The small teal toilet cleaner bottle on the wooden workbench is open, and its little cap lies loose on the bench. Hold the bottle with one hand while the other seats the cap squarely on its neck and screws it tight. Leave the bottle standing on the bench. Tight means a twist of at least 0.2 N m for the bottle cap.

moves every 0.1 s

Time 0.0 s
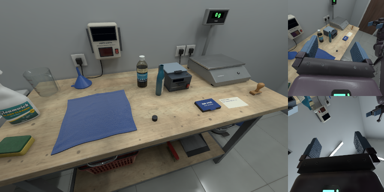C538 R593520304412516545453469417094e636592250 L460488296567514573572512431094e373546271

hold
R498501501500499499500 L501502502501500501500
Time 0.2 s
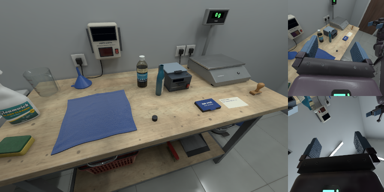C538 R593520304412516544453469417094e636592250 L461488296567514573572512431094e373546271

R495503503501498498496 L501504505503500502500
R490506506502495495500 L502508510505500505500
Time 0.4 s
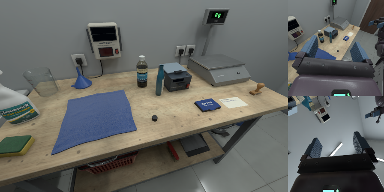C538 R591520305411517543454471416090e636592251 L461489297567514573571516432094e373547271

R485509509504492492497 L504512514508501507500
R480512512505490490500 L506516519511501510500
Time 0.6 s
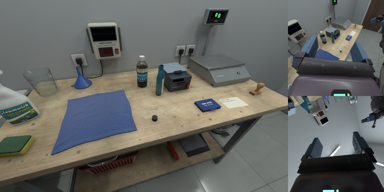C538 R588522307410522538458477412087e636592253 L462492300567513573570524432094e374549271

R476514515505488488500 L507520523514501511500
R473516516505487487500 L507521525515501512500
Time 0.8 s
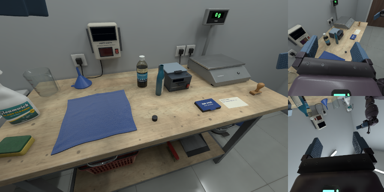C538 R582525310409529530464484408087e637590257 L464496305566511574566537435094e374554270

R472517516506487487496 L507522525515502512500
R471518516506487487500 L508522525515502513500
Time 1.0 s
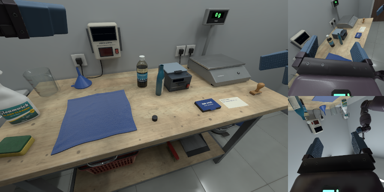C538 R576529314410536523472491404083e637588262 L465500311567509574561550439094e375558269

R470518516506487486500 L508523524516502512500
R470518516506487486500 L508523524516502512500
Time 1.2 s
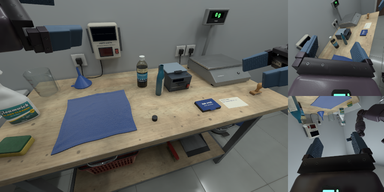C538 R570533317412545516481497402083e637585267 L467505316567506574555562444094e376562268

R469519516506487487495 L508524524515503511500
R469519515506488487500 L510524523516504511500
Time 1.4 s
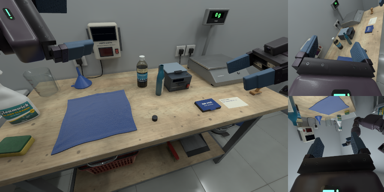C538 R563537320415552510491503400078e637582273 L469510321569503573549572451094e377566267

R469519514506488487500 L511525523516505510500
R469519513506487487500 L511526520515506507500
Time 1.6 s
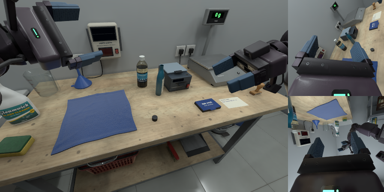C538 R556541323420560505500508400078e637578279 L471515325571500570541581458094e377570266

R468520513506487487496 L512527516514508505500
R469520512506487487500 L513527510512511501500
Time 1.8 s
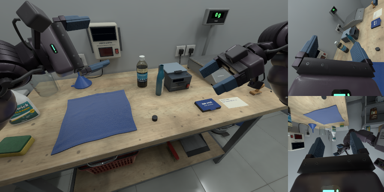C538 R550546326426567500511511401074e635574285 L474521328576495565536586464094e378573264

R470519511506487487500 L513524503508513497500
R471519510506487487500 L511519496503513492500
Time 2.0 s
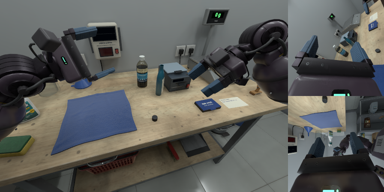C538 R543550328433574496522514403074e633570292 L477526328582489557536586464094e377574262

R472519509506488487496 L508513490499512488500e489494489
R473519508506488487500e477491532 L506509486496511486500e487491489
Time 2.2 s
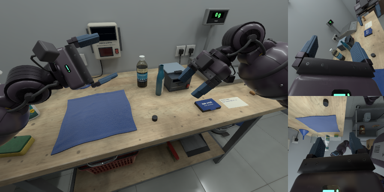C538 R537554330441581493532515406070e629567299 L478528326585482550541582460094e375574259

R474518508506487487500 L504505484493511486500e489491491
R475518508506487487500 L503504484491510485500e498508491
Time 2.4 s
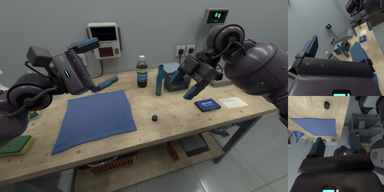C538 R532558332450586491542515411070e624565306 L479529323586476545546575452094e373572257

R476518508506487487495 L502503485490509485500e511530490
R478517507506487487500e475488526 L502502485490508485500e519540489
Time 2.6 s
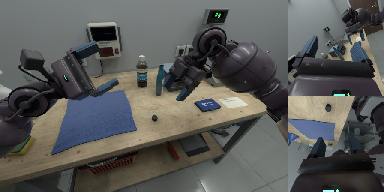C538 R527562333460591491552514416065e618564311 L479530319586470541550565444094e374578255

R479517507506487487496e478481524 L500501486490507486500
R482519507506487487500e481479521 L500502488489506486500
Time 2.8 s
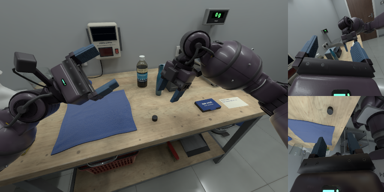C538 R524564334467594491559513420061e613560317 L479530317585465540553558438094e378585253

R484525507506487487495e482483518 L499503490488506486500
R487532507506488487500e481494513 L499504494487505486500
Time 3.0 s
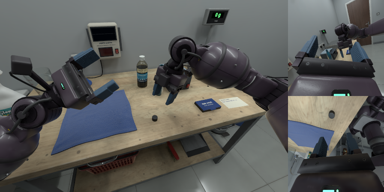C538 R519571336480598493569509428056e609556321 L479531315582459540556544430094e381590250

R489539506506488488500e483497511 L498505497486503487500
R492540504506489489500e486497509 L498507502485501488500
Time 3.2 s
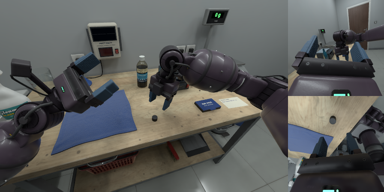C538 R517580338489599496576506435056e605556323 L479532315579456543558531425094e380591249

R494538504505490490500e487503506 L497511509484500490500
R496531503503492492500e488508504 L497515518484497492500
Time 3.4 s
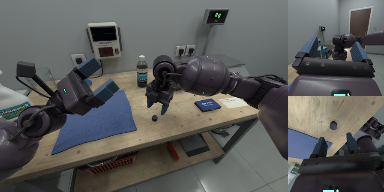C538 R516588338496600498581502441056e603556324 L478535317575456549560517422094e376585249

R497522502502495495500 L496519527484494496500
R498512502502497498500 L494522536484491500500
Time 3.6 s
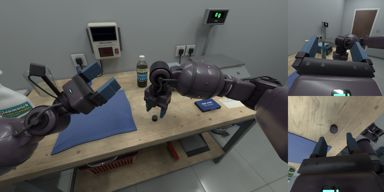C538 R515592339500600500582500443056e601558325 L477539323572461558565507424094e372577252

L494525542485490504500
R500500500500500500500 L494525542487489506500
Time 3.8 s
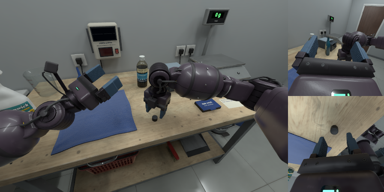C538 R515592339500600500583500444056e600558325 L476544332568470567570501429094e370568257

L495523540489490507500
R500500500 L496519531492492506500
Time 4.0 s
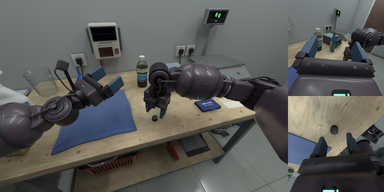C538 R515592339500600500583500444056e600558325 L475549340565478573575500434094e370561261

L497513522495495505500
L499507511497497503500
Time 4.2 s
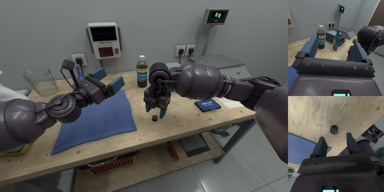C538 R515592339500600500583500444056e600558325 L474551344563482576577500436094e371558264

hold
hold
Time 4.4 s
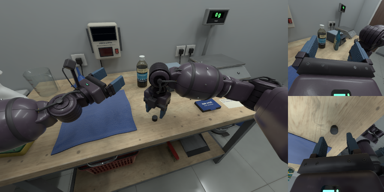C538 R515592339500600500583500444056e600558325 L474551345562483576578500437094e371557265

L500500500
hold
R500501500500500500495
R500503501
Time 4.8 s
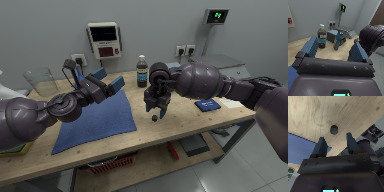C538 R515592339500600500583500444056e600558325 L474551345562483576578500437094e371557265

R500507501500500500491
R500512502
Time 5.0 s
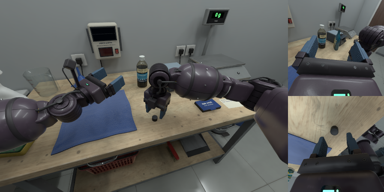C538 R515594339500600500583500444055e600559325 L474551345562483576577500437094e371557265

R499516503
R499518503
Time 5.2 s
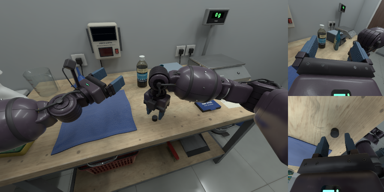C538 R515597340500600500582500443047e600560324 L474551345562483576577500437094e371557265

R499518502
R500515501
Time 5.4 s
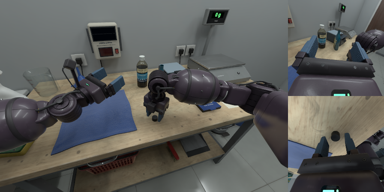C538 R515601340500600500583500444047e600562324 L474551345562483576577500437094e371557265

R500511501
R500508501
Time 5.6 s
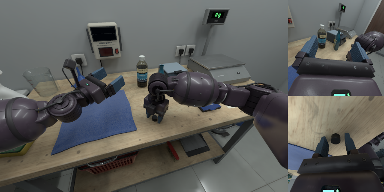C538 R515603340500600500583500444047e600563323 L474551345562483576577500437094e371557265

hold
R500502500
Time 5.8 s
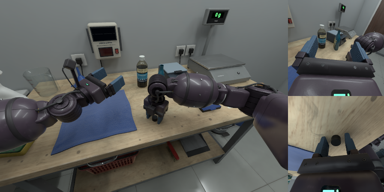C538 R515604341500600500583500444047e600564323 L474551345562483576577500437094e371557265

R500500500500500500460
R500500500500500500460
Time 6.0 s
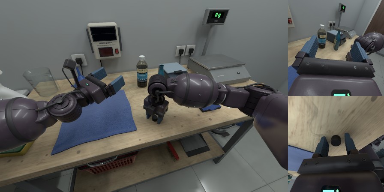C538 R515604341500600500583500444047e600564323 L474551345562483576577500437094e371557265

R500500500500500500460
R500500500500500500460
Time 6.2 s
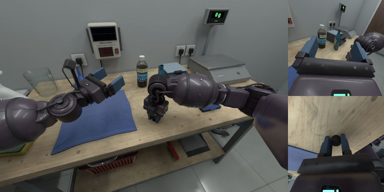C538 R515604341500600500583500444025e600564323 L474551345562483576577500437094e371557265

R500500500500500500473
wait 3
R500496500500499500500
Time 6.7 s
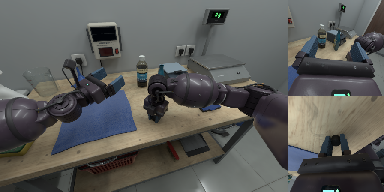C538 R515604341500600500583500444025e600564323 L474551345562483576577500437094e371557265

R500492502500497500500
R501484507500495500500
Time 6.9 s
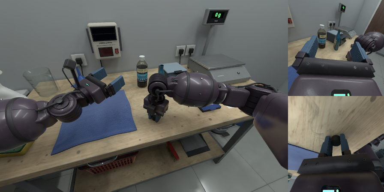C538 R515603341500600500584500445025e600563324 L474551345562483576577500437094e371557265

R503477512500493500500
R504468520500489500500
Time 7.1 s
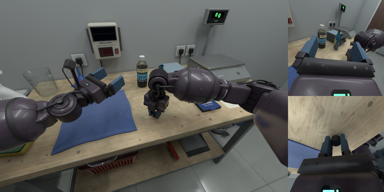C538 R516598343500600500586500449025e600560324 L474551345562483576577500437094e371557265

R504463526500486500500 L501500500
R505459530500485499500 L505502503499499500500
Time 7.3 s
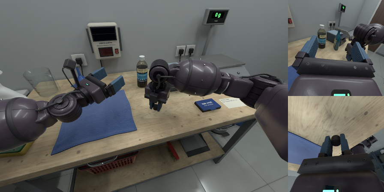C538 R517590349500600500591500458025e600555326 L474551345562482576578500437094e371557265

R506458532500485499500 L511506506498498501500
R506457533500485500500e496468508 L520511511497497502500
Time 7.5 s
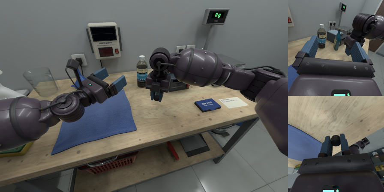C538 R518581355500600500595500469025e599550328 L476552346561484577578500438094e373557267

R506457533500484500500e496464507 L527516516495495503500
R506457533501484500500e494465507 L535520520494493504500
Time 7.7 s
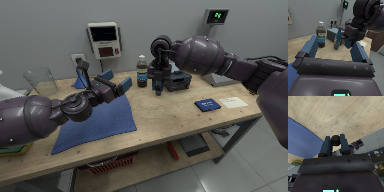C538 R519572362500600500598500480025e598542330 L482556349559487580580499440094e378556273

R506459533500485500500e492464506 L540522522493492504500
R507465535500485500500e490470505 L542525524492492504500
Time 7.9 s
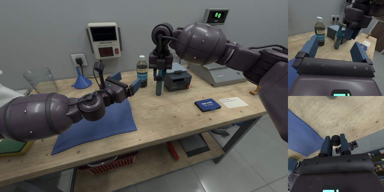C538 R520564369500600499600500491025e596535331 L490560354555493583584499445094e386555281

R507470537501485500500 L542524524492492504500
R507481538501485500500 L542524523492492505500
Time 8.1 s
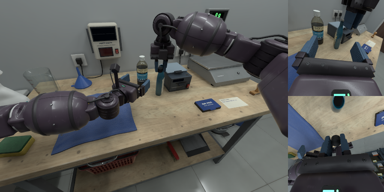C538 R522557376500600500600500502025e594530332 L499566359550499587587499450094e395556288

R507490539500486499500 L541524523492492505500
R506498538500488499500 L537525525493493504500
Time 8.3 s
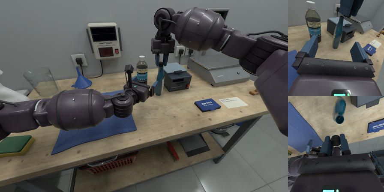C538 R523555383500600500599500510025e590528333 L505569363546504589589499454094e406556294

R505501533501490500500 L533526524495494503500
R504502524501492500500 L525524522497496502500
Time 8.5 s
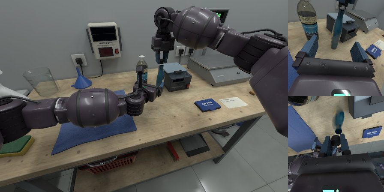C538 R524554392500600499598500520025e586528334 L514576369541510591591500459094e416557297

R503502515501495500500 L517521519498498501500
R500502507 L509516515
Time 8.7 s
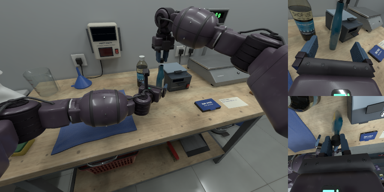C538 R525555395500600500597500524025e585528335 L519580373539511591592500461094e422560299

L504511510499499500500
R500501500 L502506505
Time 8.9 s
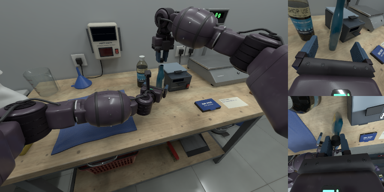C538 R525555396500600500597500524025e584528335 L520583376539512591592500461094e424561299

hold
hold
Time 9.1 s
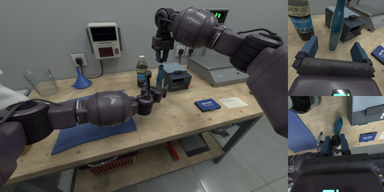C538 R525555396500600500597500524025e584528335 L520584376538512592592500461094e425561299

hold
hold
L501500503500500500494
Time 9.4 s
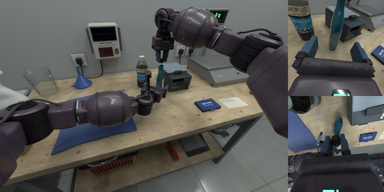C538 R525555396500600500597500524025e584528335 L520584376538512592592500461094e425561299

L502501507500500500487
L505502513
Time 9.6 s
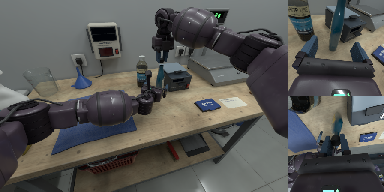C538 R525555396500600500597500524025e584528335 L520584377538512592592500461090e426561299

L507504518500500500485
L509504522
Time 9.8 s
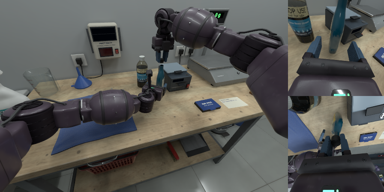C538 R525555396500600500597500524025e584528335 L522584381538512592592500461075e429561300

L510505524
L510504523
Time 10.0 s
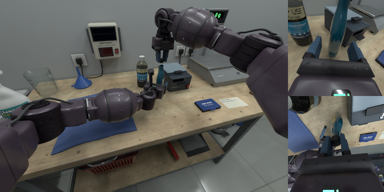C538 R525555396500600500597500524025e584528335 L524585386538512592592500461075e434562300

L508504520
L505503515
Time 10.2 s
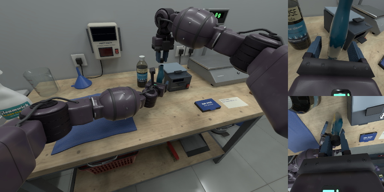C538 R525555396500600500597500524025e584528335 L526586391538512592592500461075e438562301

L503503509
L502501504
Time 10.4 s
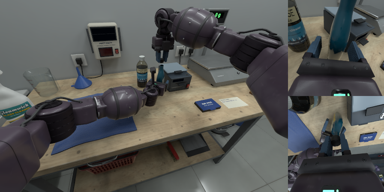C538 R525555396500600500597500524025e584528335 L527587393538512592592500461075e441562301

hold
hold
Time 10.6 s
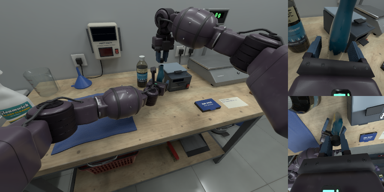C538 R525555396500600500597500524025e584528335 L527587393538512592592500461075e441562301

L500500500500500500460
L500500500500500500460
L500500500500500500460
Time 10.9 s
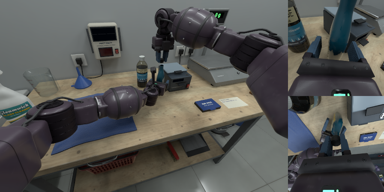C538 R525555396500600500597500524025e584528335 L527587393538512592592500461074e441562301

hold
L500500500500500500460
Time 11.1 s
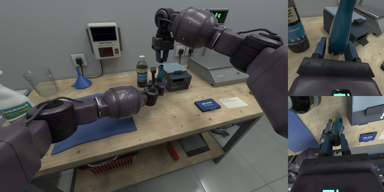C538 R525555396500600500597500524025e584528335 L527587393538512592592500461045e441562301

L500501500500500500460
L500501500500500500490
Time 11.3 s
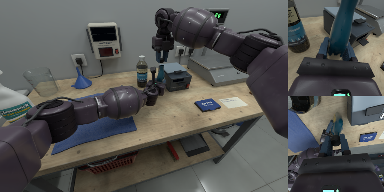C538 R525555396500600500597500524025e584528335 L527587393538512592592500461040e441562301

L500501500500500500490
L500501500500500500490
hold
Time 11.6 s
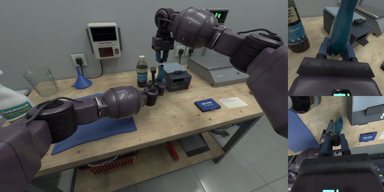C538 R525555396500600500597500524025e584528335 L527587393538512592592500461039e441562301

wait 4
R501500499
R502501497
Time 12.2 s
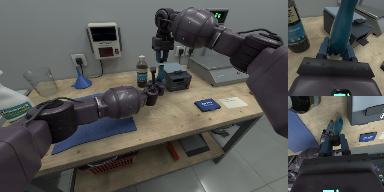C538 R525555396500600500597500524025e585528335 L527587393538512592592500461039e441562301

R503503495
R503505494
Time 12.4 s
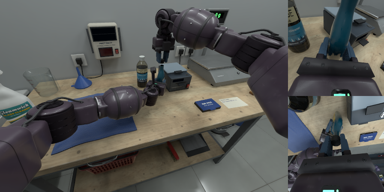C538 R526556395500600500597500524025e586528335 L527587393538512592592500461039e441562301

R502507495
R501508497
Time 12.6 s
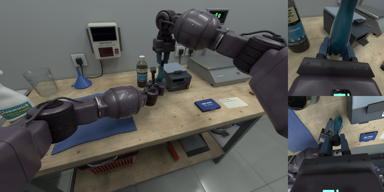C538 R526557393500600500597500524025e587529334 L527587393538512592592500461039e441562301

R500509499
R500509500
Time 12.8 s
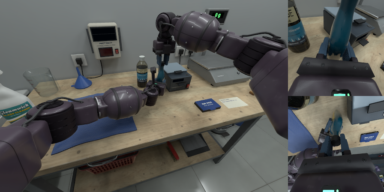C538 R526559393500600500597500524025e588530334 L527587393538512592592500461039e441562301

R500508500
R500506500
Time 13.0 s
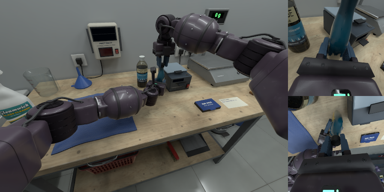C538 R526561393500600500597500524025e588531334 L527587393538512592592500461039e441562301

hold
hold
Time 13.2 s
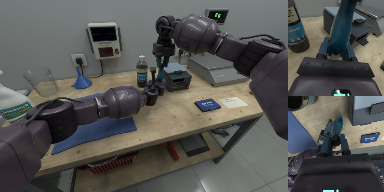C538 R526561393500600500597500524025e588531334 L527587393538512592592500461039e441562301

hold
R500501501500513499500
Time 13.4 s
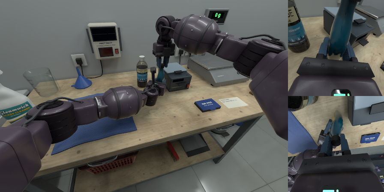C538 R526561393500600500597500524025e588531334 L527587393538512592592500461039e441562301

R500501501500529499500
R500501500500542500500
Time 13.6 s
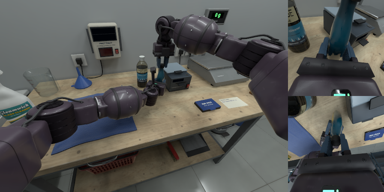C538 R526561393500600500600500505025e588531334 L527587394538512592592500461039e441562301

R501501500500549500500
R501501500500553500500
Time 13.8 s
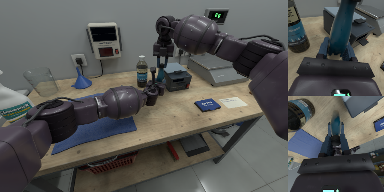C538 R526562393499600500596501470025e588532334 L527587393538512592592500461039e441562301

R500501501500554499500
R500501500500553499500
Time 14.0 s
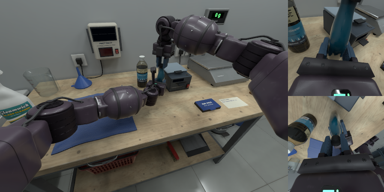C538 R526562393499600500577500436025e588532334 L527587394538512592592500461039e441562301

R501501500500553499500 L500501500500500500500
R501501500500554499500
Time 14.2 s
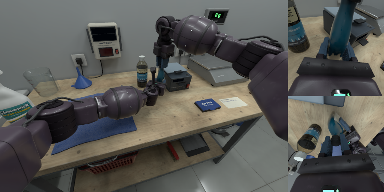C538 R526562393500600500548500412025e588532334 L527587393539512591592500461039e441562301

R501501500500554500500
R500501500500554500500
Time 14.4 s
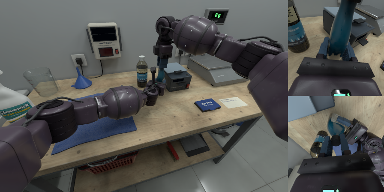C538 R526562393499600500510500401025e588532334 L527587393539512591592500461039e441562301

R500501500500553499500
R500501500500553499500
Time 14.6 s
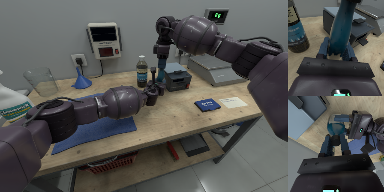C538 R526562393500600500472500404025e587533334 L527587393539512591592500461039e441562301

R500501500500554500500
R501501500500554500500
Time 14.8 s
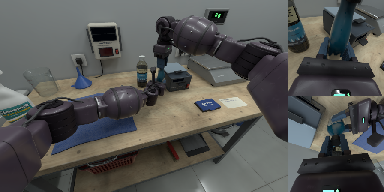C538 R526562393500600500438500422025e588533334 L527587393539512591592500461039e441562301

R500501500500554499500
R500501500500553499500
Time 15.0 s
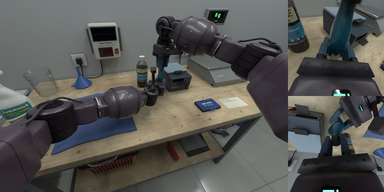C538 R526562393500600500413500451025e587533334 L527587393539512591592500461039e441562301

R500501500500553500500
R501501499500554500500
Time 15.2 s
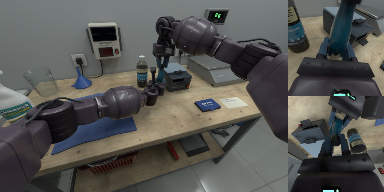C538 R527562393499600500401499488025e587534334 L527587393539512591592500461039e441562301

R500501499500554499500
R500501500500553499500
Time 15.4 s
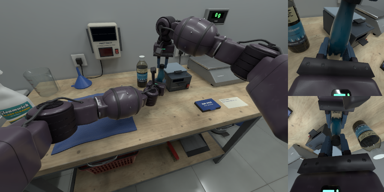C538 R527562393500600500404500527025e587534334 L527587393539512591592500461039e441562301

R500501500500553500500
R500501500500554500500e502495500
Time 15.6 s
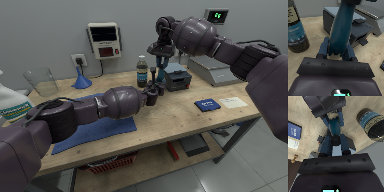C538 R527562393500600500421500561025e587535334 L527587393539512591592500461039e441562301

R500501499500554500500
R500501500500554499500
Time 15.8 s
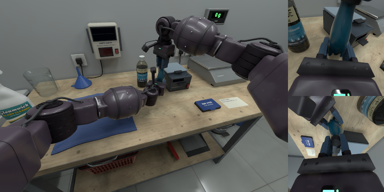C538 R527562393500600500450499586025e588533334 L527586393539512591592500461039e441562301

R500501500500552500500
R500501500500546500500
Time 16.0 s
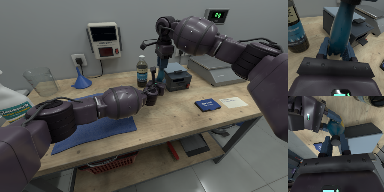C538 R527562393500600500484500599025e588534334 L527586393540512591592500460039e441562301

R500501500500537500500
R500500501500522500500
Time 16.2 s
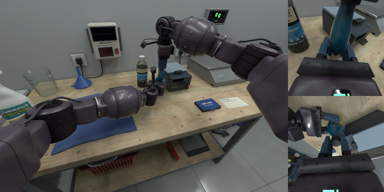C538 R526562393500600500511500599025e588534334 L527586393540512591592500460039e441562301

hold
hold
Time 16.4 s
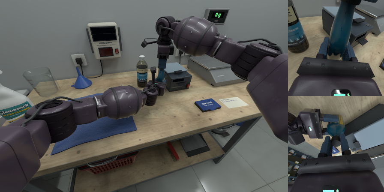C538 R527562393500600500517500599025e588534334 L527586393540512591591500460039e441562301

R500500500500502500500
R500500500500503500500
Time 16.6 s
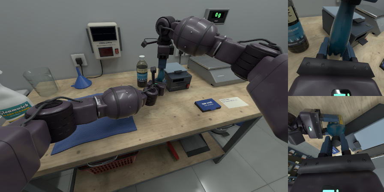C538 R527562393500600500518500598025e588534334 L527586393540512591591500460039e441562301

hold
hold
R500500500500501500514 L498500501500498500531
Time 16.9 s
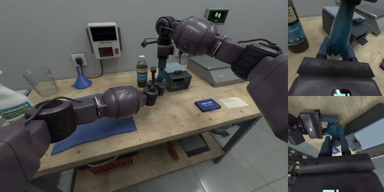C538 R526562393500600500518500598025e588534334 L527586393540512591591500460039e441562301

hold
hold
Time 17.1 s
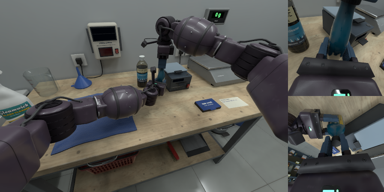C538 R526562393500600500518500598025e588534334 L527586393540512591592500460046e440562301

hold
hold
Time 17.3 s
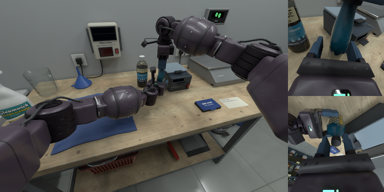C538 R527562393500600500519500598039e588534334 L527586393539512591592500461070e441562301

hold
R500500500
R500496500 L499500496
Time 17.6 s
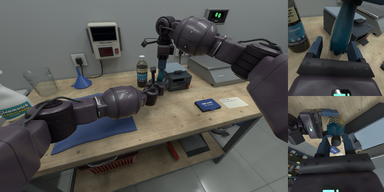C538 R527562393500600500519500598039e588534334 L527586393539512591592500461070e441562301

R500491500 L497499491500500500504
R500484498502499500500 L493498483
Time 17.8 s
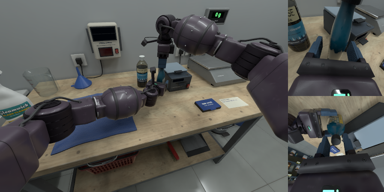C538 R527560393500600500519500598039e587533334 L526586391538512591592500461070e439562301

R501480496504497500508 L490497476500500500524e476497498
R502477492508496501500 L486494469
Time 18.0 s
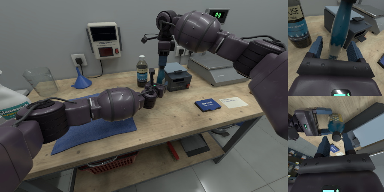C538 R527556392500600503517497598039e589531334 L524586386538512591592500461070e434561300

R503478489512495502532 L485491464
R504481486515493502500 L485489464
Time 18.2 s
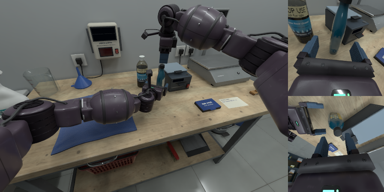C538 R527551390498599511514489598056e593529332 L521584379538512592592500461094e427561299

R504484484516492502538 L487488468
R504485483517491502500 L490490477
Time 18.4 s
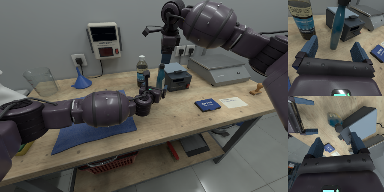C538 R528548387496597523509477597084e599528330 L518581372538512592592500461094e421560298

R504485483517492502500 L494494484
R503486485515493501500 L498496493
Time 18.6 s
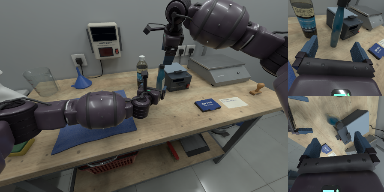C538 R529544383493593535503465594094e604527327 L516580369538512592592500461094e418559298

R502488487513494501500 L500499498
R502492491509495501500
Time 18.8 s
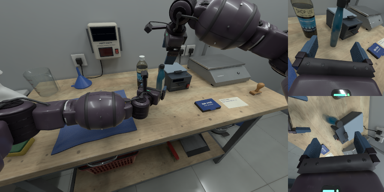C538 R529542380491589544499456590094e608526325 L516580368538512591592500461094e418559298

R502495494506496501500
R501497497
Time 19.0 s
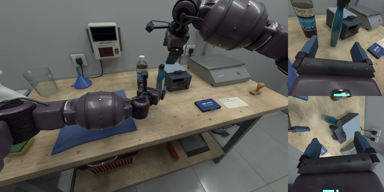C538 R530540379489587548497451587094e610526323 L516580368538512591592500461094e418559298

R500499499
R499500500500500500500
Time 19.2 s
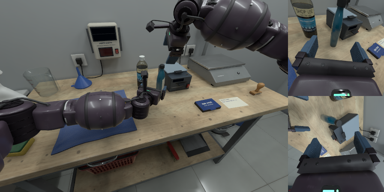C538 R530540379489587549497451587094e611526323 L516580368538512591592500461094e418559298

hold
hold
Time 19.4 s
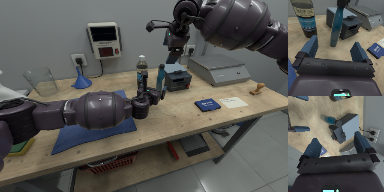C538 R530540379489587549497451587094e611526323 L516580368538512591592500461094e418559298

hold
hold
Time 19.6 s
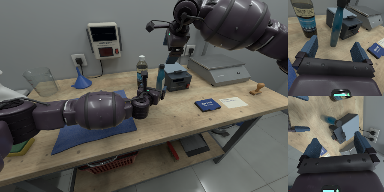C538 R530540379489587549497451587094e611526323 L516580368538512591592500461094e418559298

hold
hold
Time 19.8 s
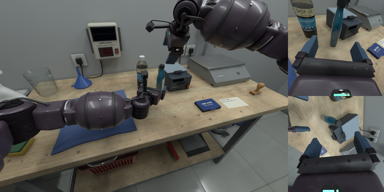C538 R530540379489587549497451587094e611526323 L516580368538512591592500461094e418559298

done
